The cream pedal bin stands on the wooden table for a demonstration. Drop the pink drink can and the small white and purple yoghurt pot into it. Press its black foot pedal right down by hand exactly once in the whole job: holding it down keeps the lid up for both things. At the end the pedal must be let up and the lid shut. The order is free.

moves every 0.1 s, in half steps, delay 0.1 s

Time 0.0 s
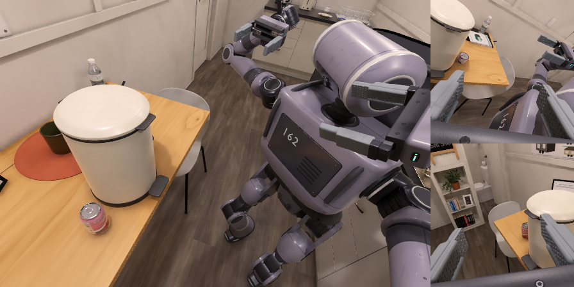C544 R532551404437519425423497564094e533591485 L559545322440531574561458567094e585590246

hold
R500504500 L500504500
R500514500e500514500 L500516500e500514500
R500530500e502530501 L500530500e500530500
R500544500e500544500 L500542500e500544500
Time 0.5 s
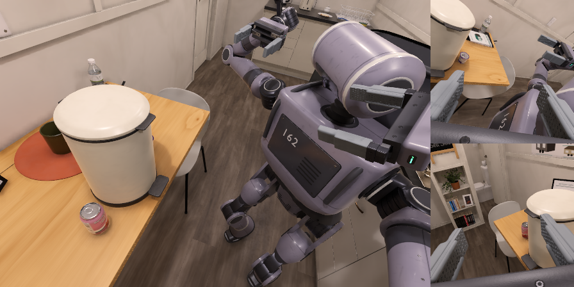C544 R532554404437519425423497564094e533592485 L560547322440531574561458568094e585591246

R500554500e491550495 L500552500e501552498
R500552500e491548495 L500552500e501552498
R500546500e497544498 L500546500e501546498
R500540500e502542501 L500542500e500542500
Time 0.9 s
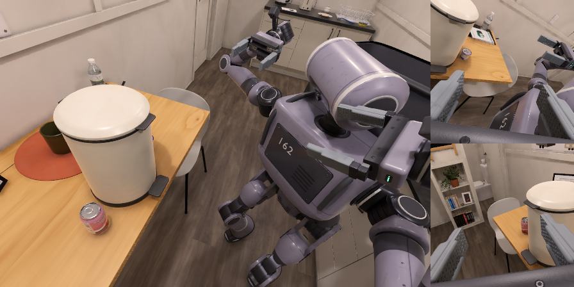C544 R532564404437519425423497564094e531602484 L559557322440531574561458567094e585602246

R500542500e500542500 L500544500e500542500
R500542500e500542500 L500542500e500542500
R500542500e500542500 L500540500e500540500
R500542500e502542501 L500540500e500540500
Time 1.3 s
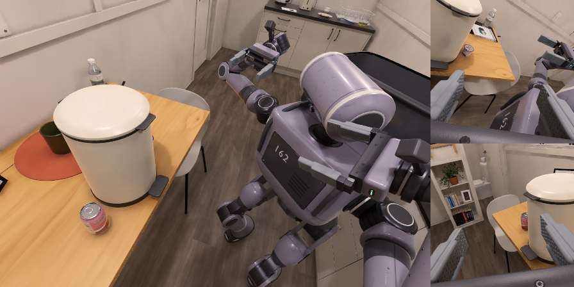C544 R532573404437519425423497564094e531611484 L559566322440531574561458567094e585611246

R500542500e502542501 L500542500e500542500
R500536500e507540504 L500538500e499538502
R500524500e514528508 L500526500e496526503
Re510514506
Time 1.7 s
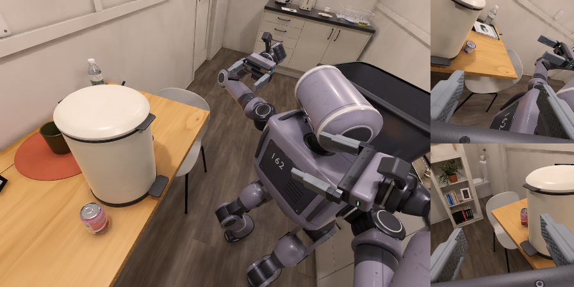C544 R532581404437519425423497564094e532620484 L559575322440531574561458567094e585619246

hold
hold
hold
hold
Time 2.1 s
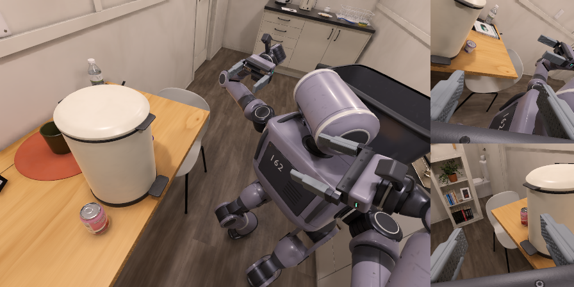C544 R532582404437519425423497564094e533621485 L559575322440531574561458567094e585621246

R491506495498496495489
R482512488497490489500
R468518475494482483500
R460524464494478478500
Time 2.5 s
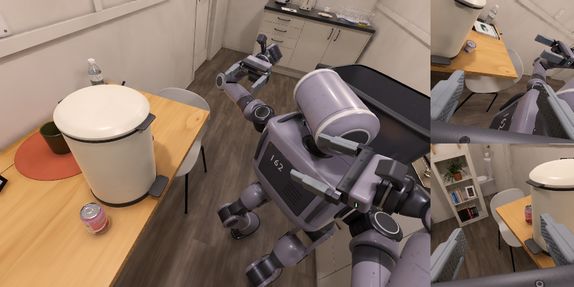C544 R529583402442521421420502560094e530623483 L559575322440531574561458567094e585621246

R452532455494476474500
R445538447492476473500
R439546437492478473500
R437550428497484473500
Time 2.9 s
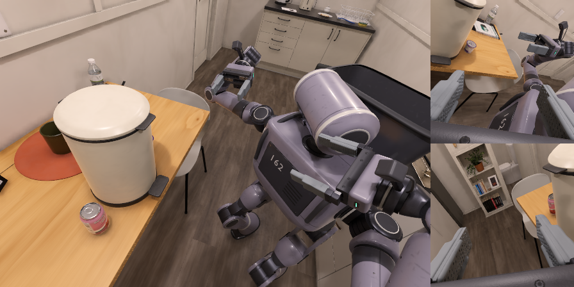C544 R519590392461525411413521544083e518635474 L559575322440531573561458568094e585621246

R437552424499490477500
R435552423502498480500
R434552420505504487500e492490493
R435550419508510490500e478480481
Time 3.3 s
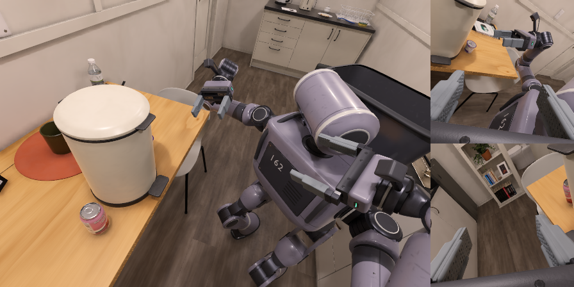C544 R505602376472531409415535539083e514643468 L559575322440531573561458568094e585621246

R437546419509516491500e458486452
R435546419513522493500e446496429
R434546418515526497500e445494410
R433546419516530500500e451496407
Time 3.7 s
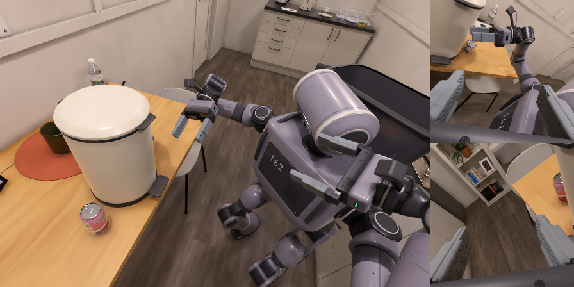C544 R492612359464540416422536551083e506641459 L559575322440531573561458568094e585621246

R432544421515534502500e458494402
R433540426517536502500e466492397
R434536434519538503500
R435536439519538503500
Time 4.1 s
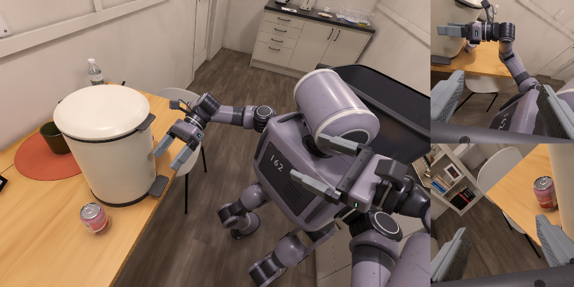C544 R478622343446549431436529571083e497640438 L559575322440531573561458568094e585621246

R437534445517538502500
R439532450517538502500
R438532454517540502500
R439532462514540503500e501462432
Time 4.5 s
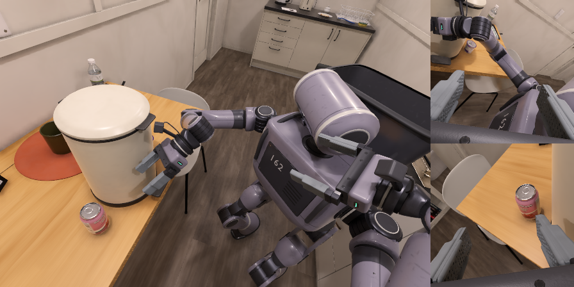C544 R465629331431556455456517588083e494637419 L559575322440531573561458568094e585621246

R439534466512538502500e503450440
R437534470512538502500e507444438
R437538474513540501500e514450433 Le500502500
R435540482512540500500e520456431
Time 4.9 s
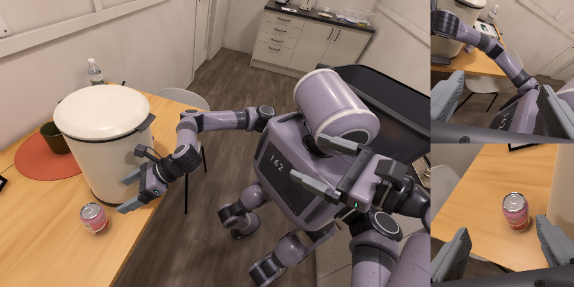C544 R452638323421559481481507598083e494628404 L559575322440531574561458568094e585621246

R436542487508538498500e525466429
R440542492505534498500e528482429
R454536500504526500500e525498447
R469524503503518499500e519502462
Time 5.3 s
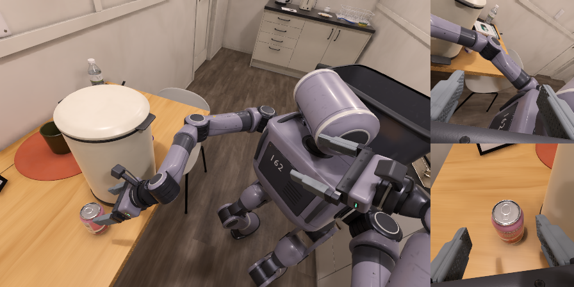C544 R440648320421561505507500600083e499622389 L559575322440531574561458567094e585621246

R482510504500510500500
hold
hold
hold
hold
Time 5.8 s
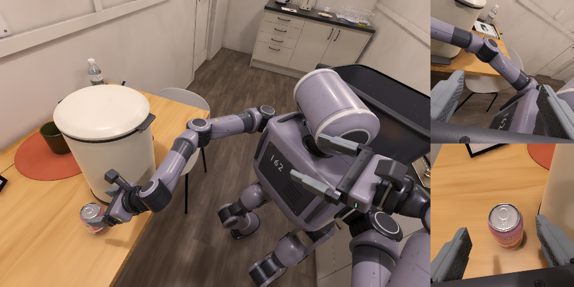C544 R437650321421560510513500599083e502622384 L559575322440531574561458567094e585621246

R486508504
R469522506
R457544508498502499500
R453558506
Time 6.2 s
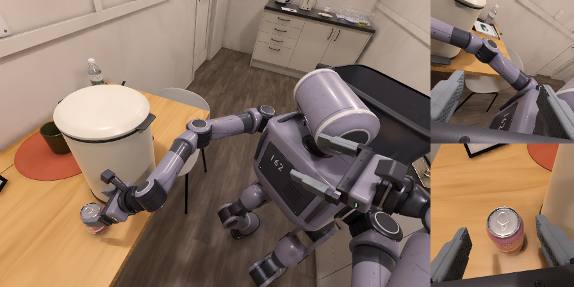C544 R433653322421560510513500599083e502623384 L559575322440531574561458567094e585621246

R453562506
R459558505
R466548504
R471538502
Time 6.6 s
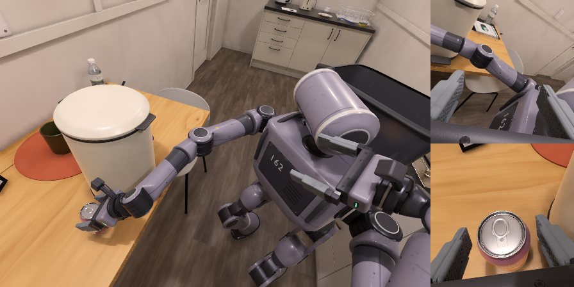C544 R423665323421561511514500599083e504629379 L559575322440531574561458568094e585621246

R478530502
R487524499
R491512500
hold
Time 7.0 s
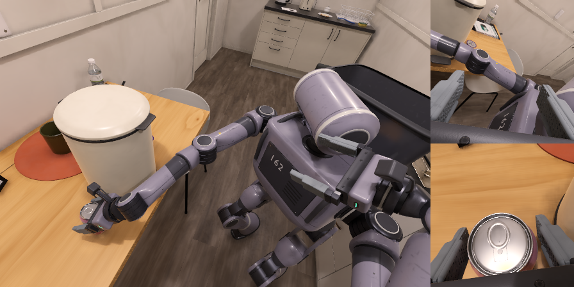C544 R419671324421561510513500599083e508632374 L559575322440531574561458568094e585621246

R500500500
R500500500500500500460
R500500500500500500460
R501500498500500500460
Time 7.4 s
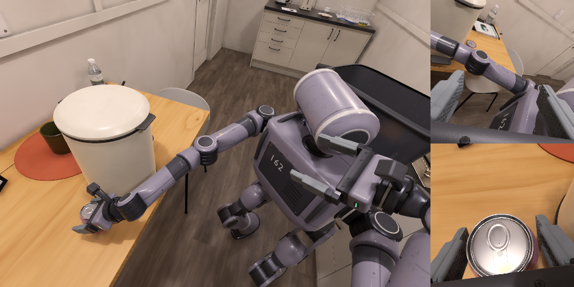C544 R419671324421561510513500599083e509632372 L559575322440531574561458567094e585621246

hold
R500500500
R500500500500500500460
R500500500500500500490
R500500500500500500490
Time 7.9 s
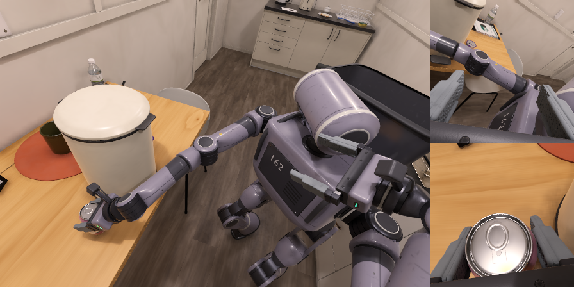C544 R419671323421561510513501599069e509632372 L559575322440531574561458567094e585621246

R500500500500500500490
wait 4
R502486501 L487514507498498499460
R504468500 L472530514494498499460
R506448501500498500500 L451548523490496497460
R509434500 L439562528489494496500
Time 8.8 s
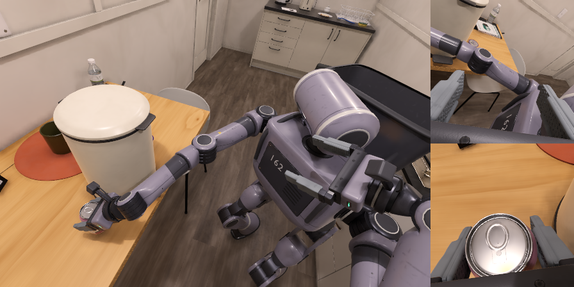C544 R419669324421561510513500599069e508631374 L556578323439533572560459569094e584622247

R511424501501498498500 L430572532487494495500
R517416498501498498500 L426576535484494496460
R523412496501496498500 L425576536485492498460
R527412497499496497500 L426574535485492498475
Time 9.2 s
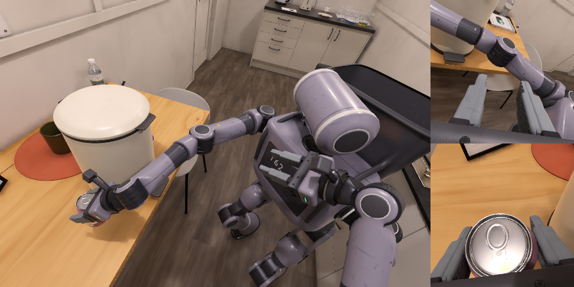C544 R422654323422561509512500599069e505624379 L542593330438542566556464575025e580627250

R531412494499496497500 L427576533486492497500
R533412493499496497500 L427576533486494497500
R535414494499494497500 L424576534487494499500e467530534
R536414497500494496500e510448506 L424576534487492499500
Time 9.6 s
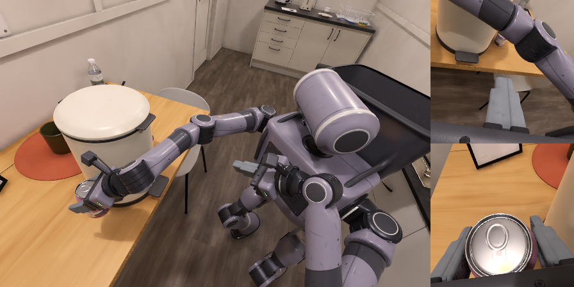C544 R428636322422563507509500600069e504614381 L526609337436550558551472581000e574631255

R537414495500496496500 L424578534487492499500
R539412496499496497500 L425578532487494499500
R540418497499496497500 L426580530487494499500
R541416500499496497500 L426580530487494499500
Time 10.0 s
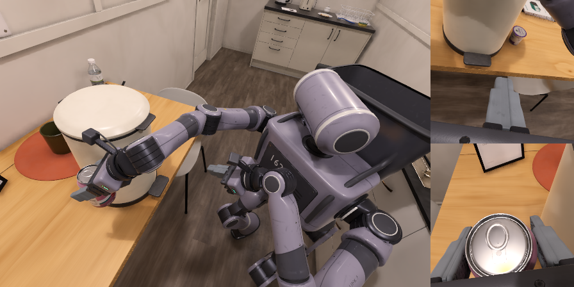C544 R435618321424565504505500600069e507604381 L511625344434556550547479586000e568636263

R543414501499496497500 L428578531487494502500
R543416505499496497500 L427578528487494502500
R542418507501496498500 L427582528487492502500
R541420509501496498500 L429580529486492504500
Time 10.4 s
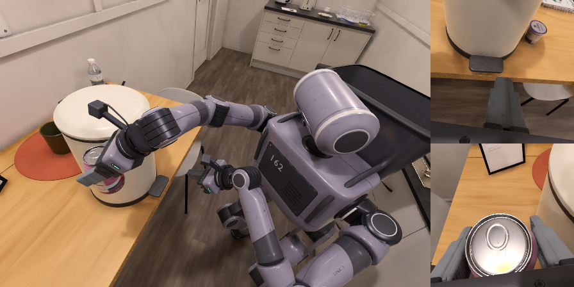C544 R444600322425566502502500600069e512594380 L495642351432560542544488589000e563641272

R539428512499496497500 L434576528486494504500
R533438514 L442572523489496503500
R524454511 L455556516492496502500
R517468507 L469536510
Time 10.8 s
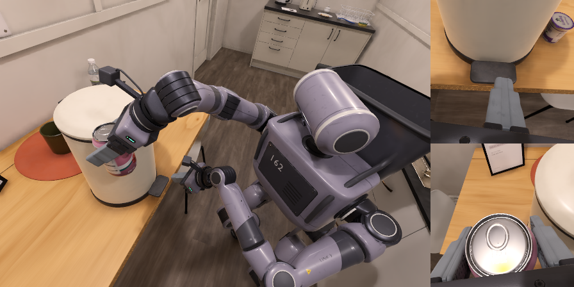C544 R452585324426567500500500600069e518586379 L481659357429562533540497591000e559645282

R509484505 L484516505499498502500
R503494504500498500500 L495506502
hold
hold
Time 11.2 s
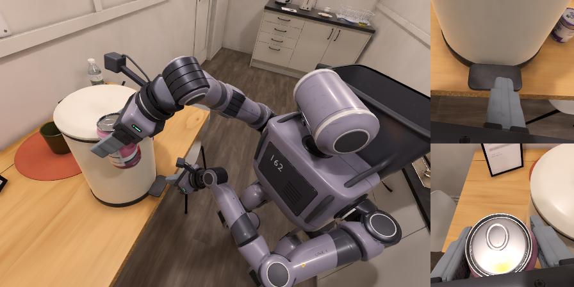C544 R454581325426567500500500600069e521584379 L477664358428562531539500592000e558646286

L483500502
L467504507
R500498500 L453516511498500499500
L453528511
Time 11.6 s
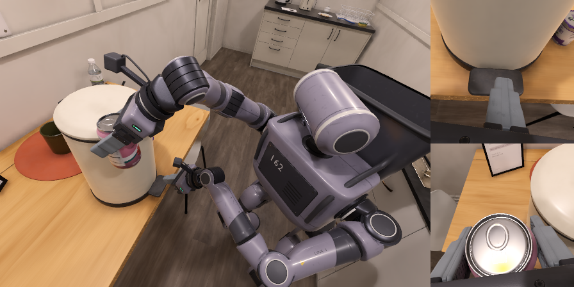C544 R454581325426567500499500600069e520584380 L474664359428562531539499592000e557646288

L465538506
L483542502
L495540502
L499532502
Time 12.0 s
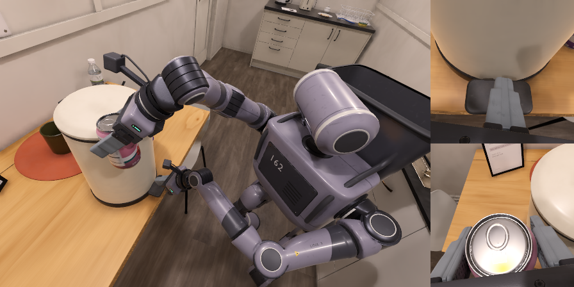C544 R454581325426567500499500600069e521584379 L467671360429563530539500592000e556647294

L500528500
L501540498
L500552496
L501558494
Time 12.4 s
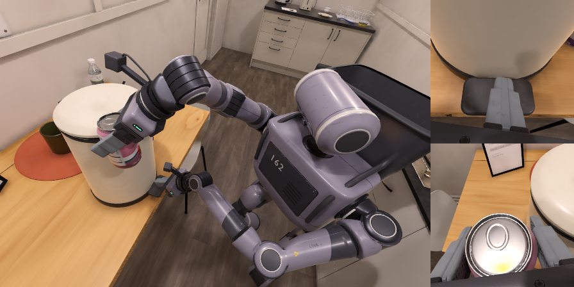C544 R454581325426567499499500600069e520584379 L466674361427561531539500592000e557649294

L499560493497498494500
L499558493
L501548494
hold
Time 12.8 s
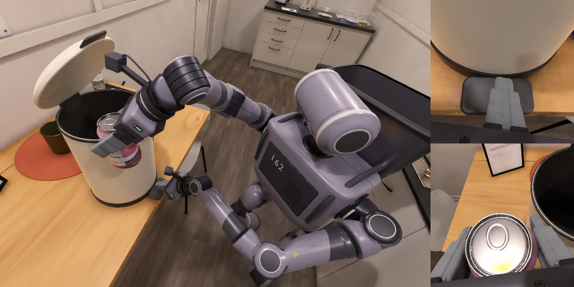C544 R454581325426567500499500600069e520584379 L466680361427560531540500592000e558652294

hold
hold
hold
hold
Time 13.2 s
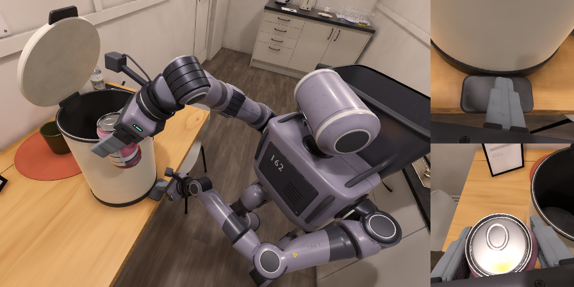C544 R454581325426567500499500600069e520584379 L467681361427560531540500592000e558653294

R489494517
R478486536501496498500
R463476562499492497500
R457474577499488497500
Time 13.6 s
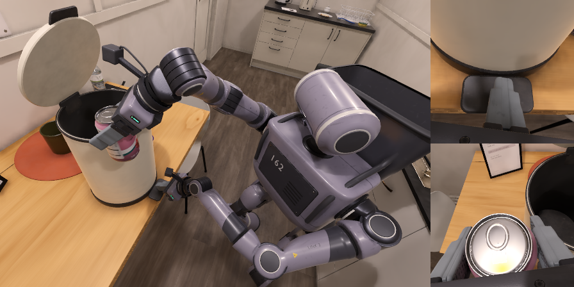C544 R450578332426567498497500600069e517583385 L467681361427560531540500592000e558653294

R452478590499484497500
R451488596501480498500 L498528495
R450506598501478498500
R452524595499478497500
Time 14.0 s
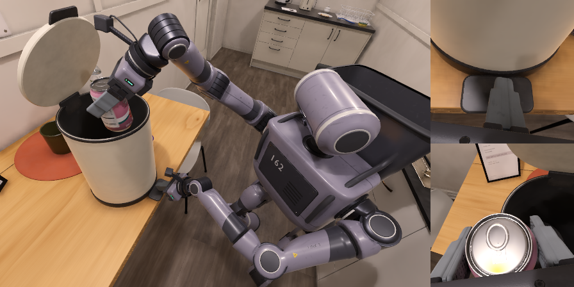C544 R442575349427568490486499599069e509583400 L467681361427560531540500592000e558653294

R456550583499478497500
R465572567499480497500
R472584546501486498500
R479580530501490498500
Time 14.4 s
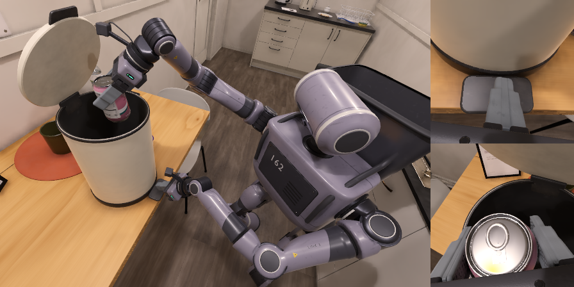C544 R435587365431569479471500596069e500594422 L467681361427560531540500592000e558653294

R488564514
R492548507500496500524
R496526503
hold
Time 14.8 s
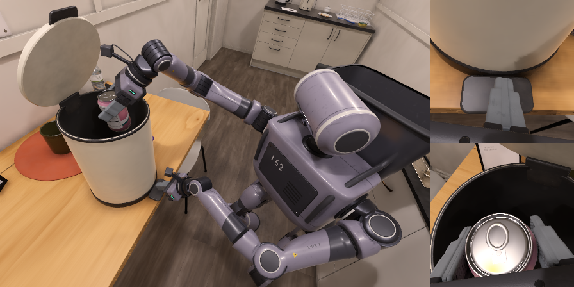C544 R433599368432569476467500594069e498603432 L467681361427560531540500592000e558653294

R497500501
hold
hold
hold
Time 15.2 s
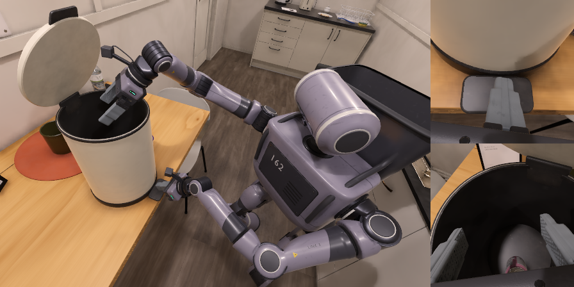C544 R433599368432569476467500594093e498604433 L467681361427560531540500592000e558653294

hold
hold
R496504500
R494506499
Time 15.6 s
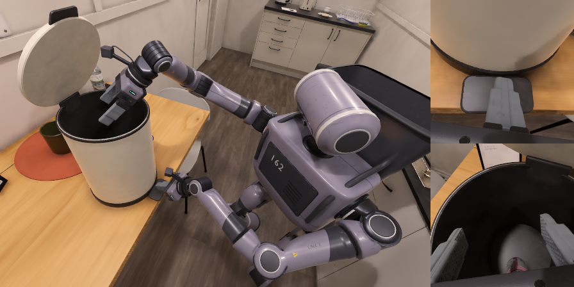C544 R433599368432569476467500594093e498604433 L467681361427560531540500592000e558653294

R493506501
hold
hold
hold
R510496510499496497500
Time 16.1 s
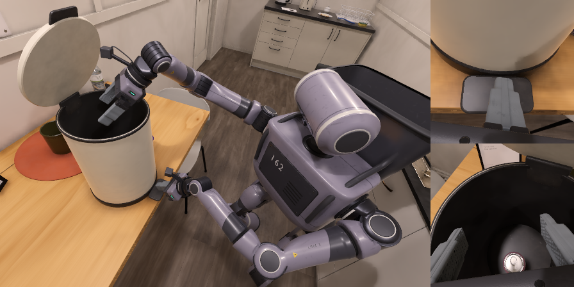C544 R433599368432569476467500594093e498604433 L467681361427560531540500592000e558653294

R527488522497492496500
R545478539495488497500
R558476553494484494500
R566480566495480493500
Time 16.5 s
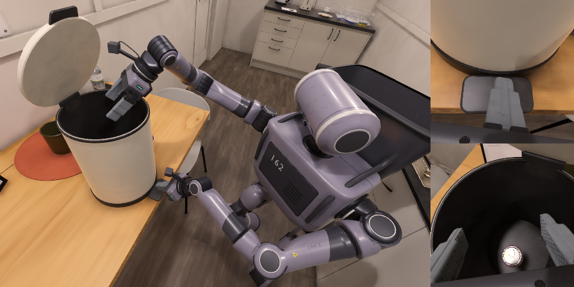C544 R438597372434570472462502593093e499604438 L467681361427560531540500592000e558653294

R567492574495480493500
R561514580497480494500
R549536582499480493500
R533558577502484492500
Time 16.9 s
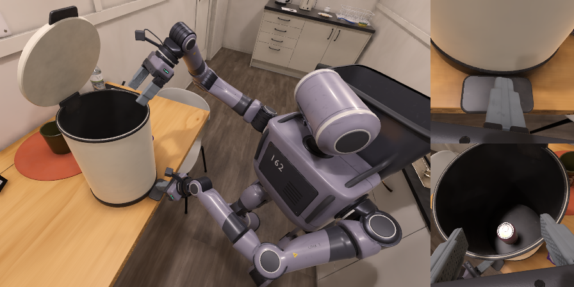C544 R453594387441571460450507586093e504609454 L467681361427560531540500592000e558653294

R518576571501486494500
R505588562503490495500
R493596553505494496500
R485598544504496497500
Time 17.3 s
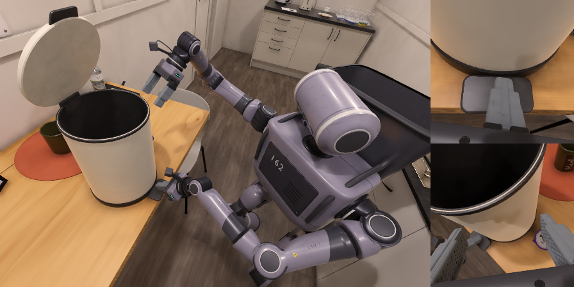C544 R458609402448573456442508581093e514619470 L467681361427561531540500592000e558653294

R480600539504496497500
R477602538505498498500
R474604531
R473604528504500500500
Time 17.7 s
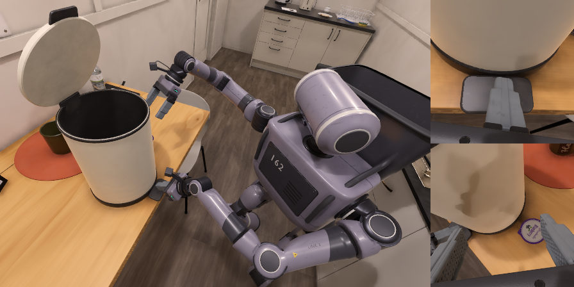C544 R455629411450575457440506580093e525624480 L467681361427561531540500592000e558653294

R471602527506502501500
R471598523506504501500
R473590519506504501500
R480568516
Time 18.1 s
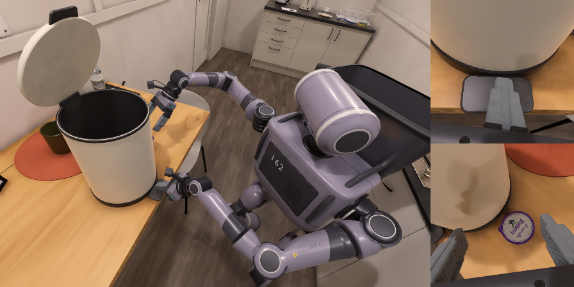C544 R450650417450576460441503580093e531624484 L467681361427561531540500592000e558653294

R487546511503502502500
R493524505
hold
hold
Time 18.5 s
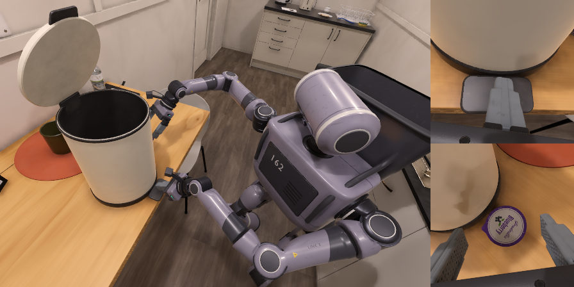C544 R448660419448577463442500581093e532625485 L467681361427560531540500592000e558653294

hold
hold
hold
R498502499
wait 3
R489520496501500498500
R481538494
R473560487
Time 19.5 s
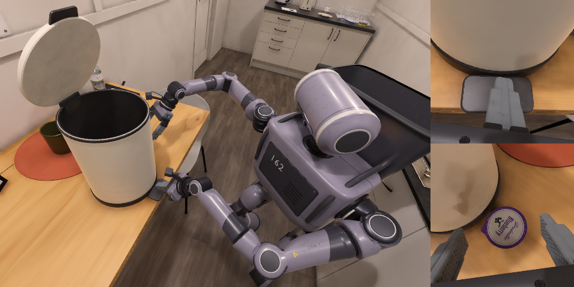C544 R447663418448577463442500581093e532625484 L467681361427561531539500592000e558653294

R472568485
R473566483
R478554486
R483540489
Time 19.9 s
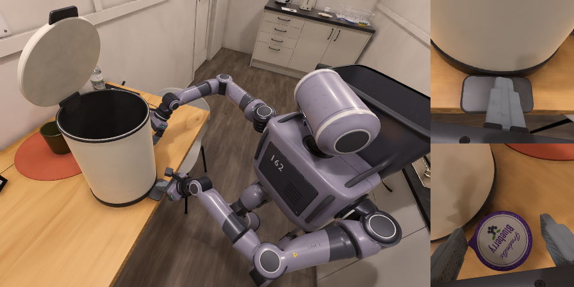C544 R442675415449577463442500581093e526627481 L467681361427561531540500592000e558653294

R488532493
R492518498
hold
R498502499
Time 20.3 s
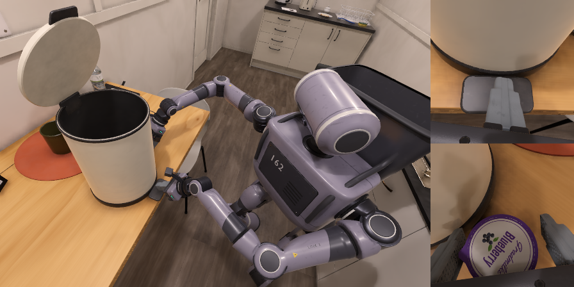C544 R440680414449577463442500581093e524629479 L467681361427561531539500592000e558653294

R498502499500500500460
R498502499500500500460
R497504501500500500460
R497504501
hold
R498502499501500498460
R498502499501500498490
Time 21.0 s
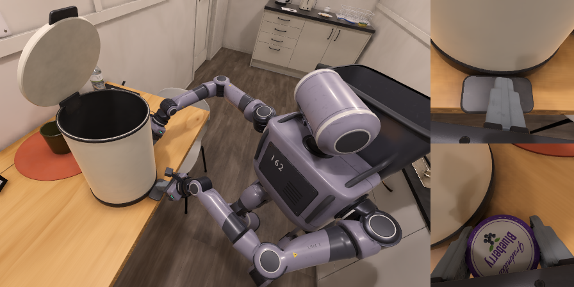C544 R440680414448577463442500581069e524629479 L467681361427561531540500592000e558653294

R498502499500500500490
R497502501500500500490
hold
hold
R498502499
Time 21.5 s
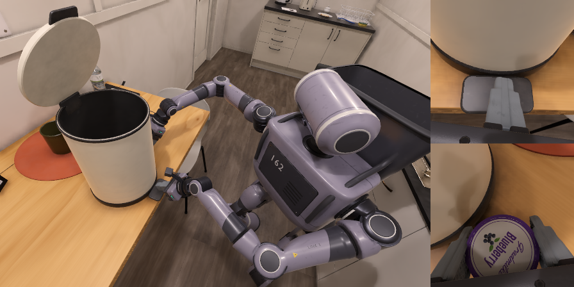C544 R440680414449577463442500581069e524629479 L467681361427561531540500592000e558653294

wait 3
R498482499
R500460500499500502500
R499436502
R501420503
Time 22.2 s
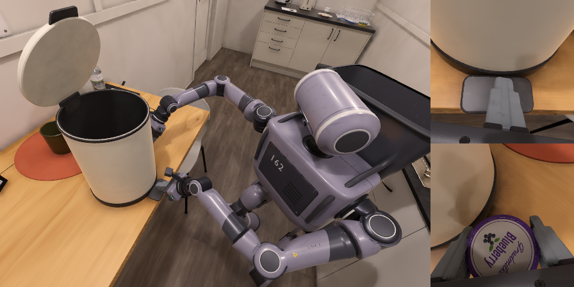C544 R440675414448577463442500581069e524628479 L467681361427561531540500592000e558653294

R503406504498502499500
R504394505
R503390506498504499500
R505390507499504502500
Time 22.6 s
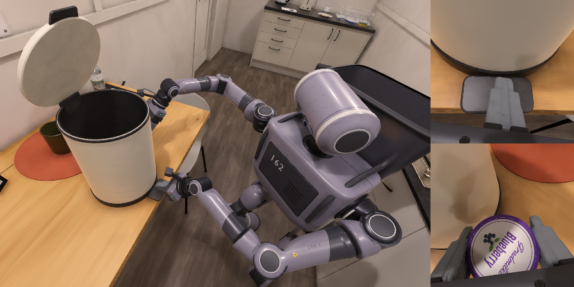C544 R441654415447577463443500582069e525626480 L467681361427561531540500592000e558653294

R506390506499504502500e485488485
R506392506499504502500e478482481
R505390503497504501500e472480476
R506390501499506502500e469478469
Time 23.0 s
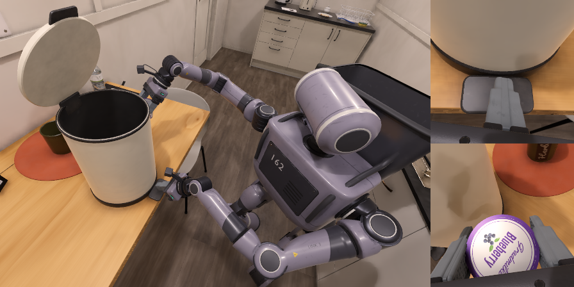C544 R442630417445575465446500584069e521624477 L467681361427561531539500592000e558652295

R506390497500506500500
R505390491500506500500
R502394483499508502500
R500396475498510503500
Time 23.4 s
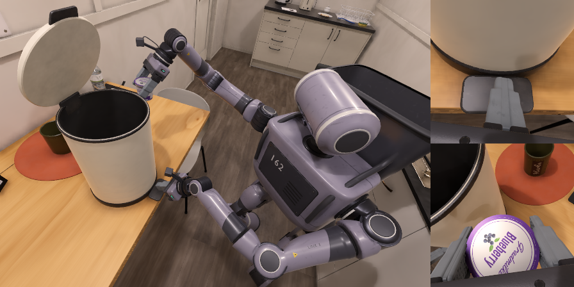C544 R443606416443575466449500586069e513618469 L467681361427561531540500592000e558653294

R495400459498510503500
R491410442498510503500
R485434421498512503500
R479460406498514503500
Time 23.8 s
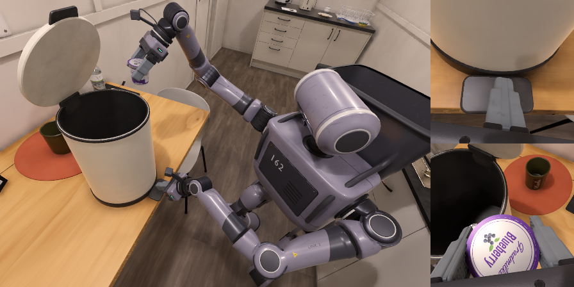C544 R443586406438573470456500590069e505606455 L467681361427561531539500592000e558653295

R472492398500512504500
R470518397500510504500
R471546404498510503500
R473562412498508503500
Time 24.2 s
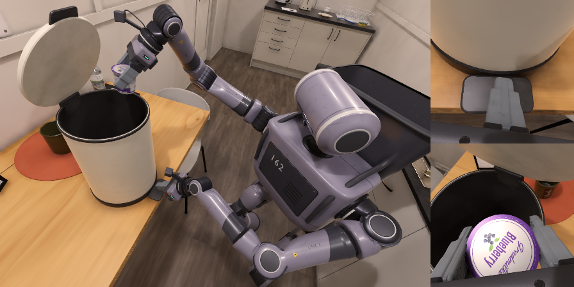C544 R437587382434571475465500594069e500601437 L467681361427561531539500592000e558653295

R476566432499506502500
R481564448e490522485
R485552464497502501500e492518493
R489540478499502502525e496516500
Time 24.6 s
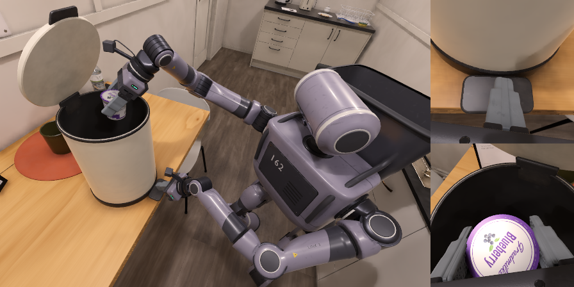C544 R433598371432570477467500594069e498605433 L467681361427561531540500592000e558653294

R494524490
hold
hold
hold
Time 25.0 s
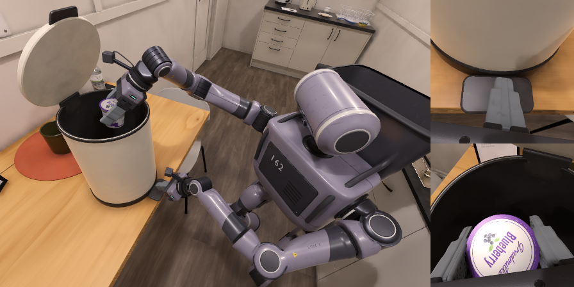C544 R433602369431569477468500595071e497607433 L467681361427561531540500592000e558653294

hold
hold
hold
hold
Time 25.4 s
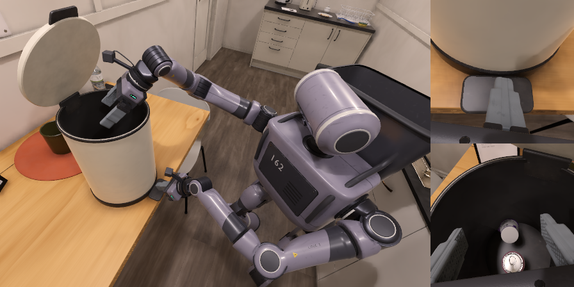C544 R433602369432569477468500595094e497607434 L467681361427561531540500592000e558653294

hold
R496504500
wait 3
R510496508
R524486514499498497500
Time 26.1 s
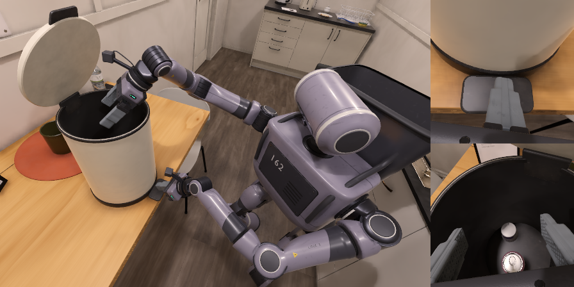C544 R433602369432569477468500595094e497607434 L467681361427561531540500592000e558653294

R544474524499494497500
R559468530501490498500
R573468538501488498500
R580472542502486497500 L498526495
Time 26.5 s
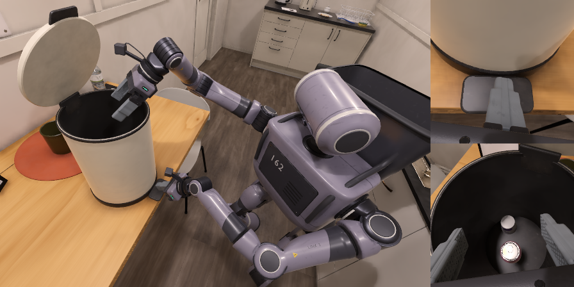C544 R442597374433570474464500593094e499606439 L467681361427560531540500592000e558653294

R583480544502484497500 L498516495
R584486542502484497500e524492552 L497504494
R581492540502486497500e527492554 L498490495
R574496536502490497500e527492549 L499476497
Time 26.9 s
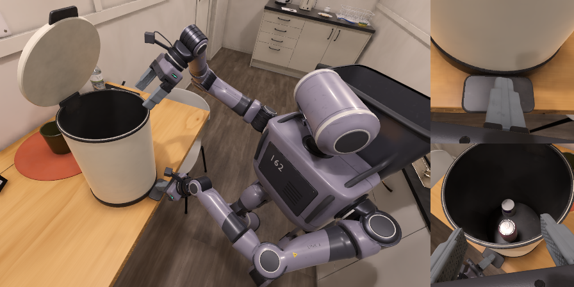C544 R460592382437571468455500589094e503605449 L466681361428562530539500592000e558652294

R556502527502494497500e525492541 L500466500
R538504519499496497500 L500466500
R517504510 L500466500
L504464497
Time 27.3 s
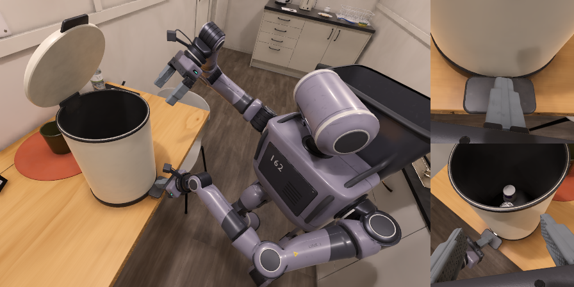C544 R472592388440572465450500587094e508604457 L466675360428563530539500592000e557649294

L523456492
L543452485500500500540
L561454477500500500540
L571462475500500500540
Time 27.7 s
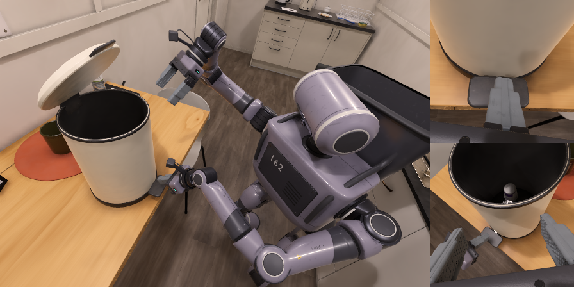C544 R472592388440572464450501586094e508604458 L471666359428563530539500592000e557646290

L563474478500500500540
L543486485500500500540
L520496493501500498540
L506500497499500497533
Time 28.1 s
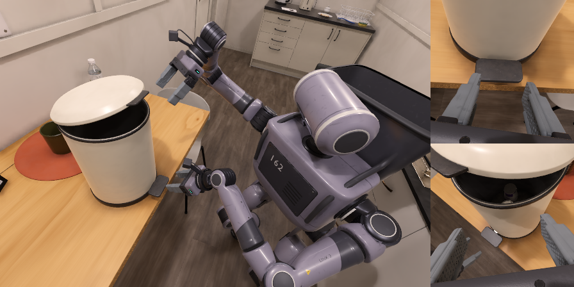C544 R472592388440572464450501586094e508604458 L483659354428562530539500592061e560646280

hold
hold
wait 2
R503498499
R504498500
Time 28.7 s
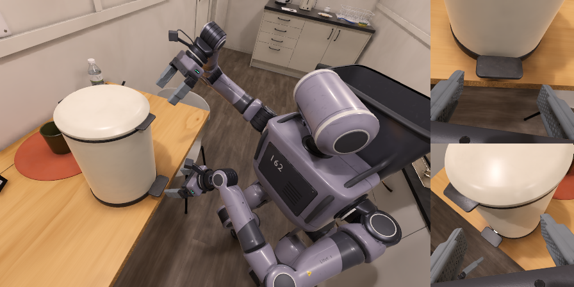C544 R472592388440572465450501586094e508604458 L484659354429563530539500592094e560645280

hold
hold
hold
hold
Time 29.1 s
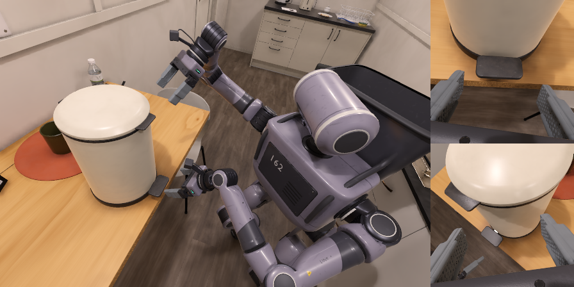C544 R473591388440572465450501586094e508604458 L484659354428563530539500592094e560645280

hold
hold
hold
hold
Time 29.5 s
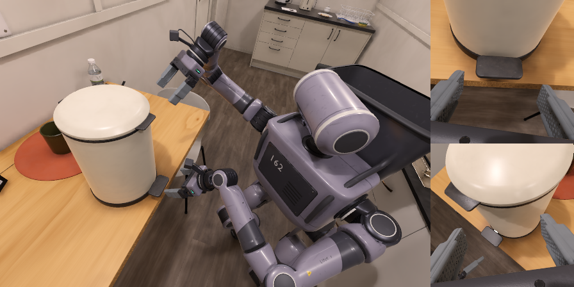C544 R473591388440572465450501586094e508604458 L484659354429563530539500592094e560646280

hold
hold
hold
hold
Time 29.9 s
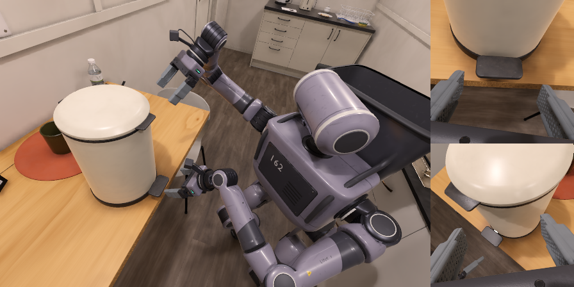C544 R473592388440572465450501586094e508604458 L484659354429563530539500592094e560646280

done
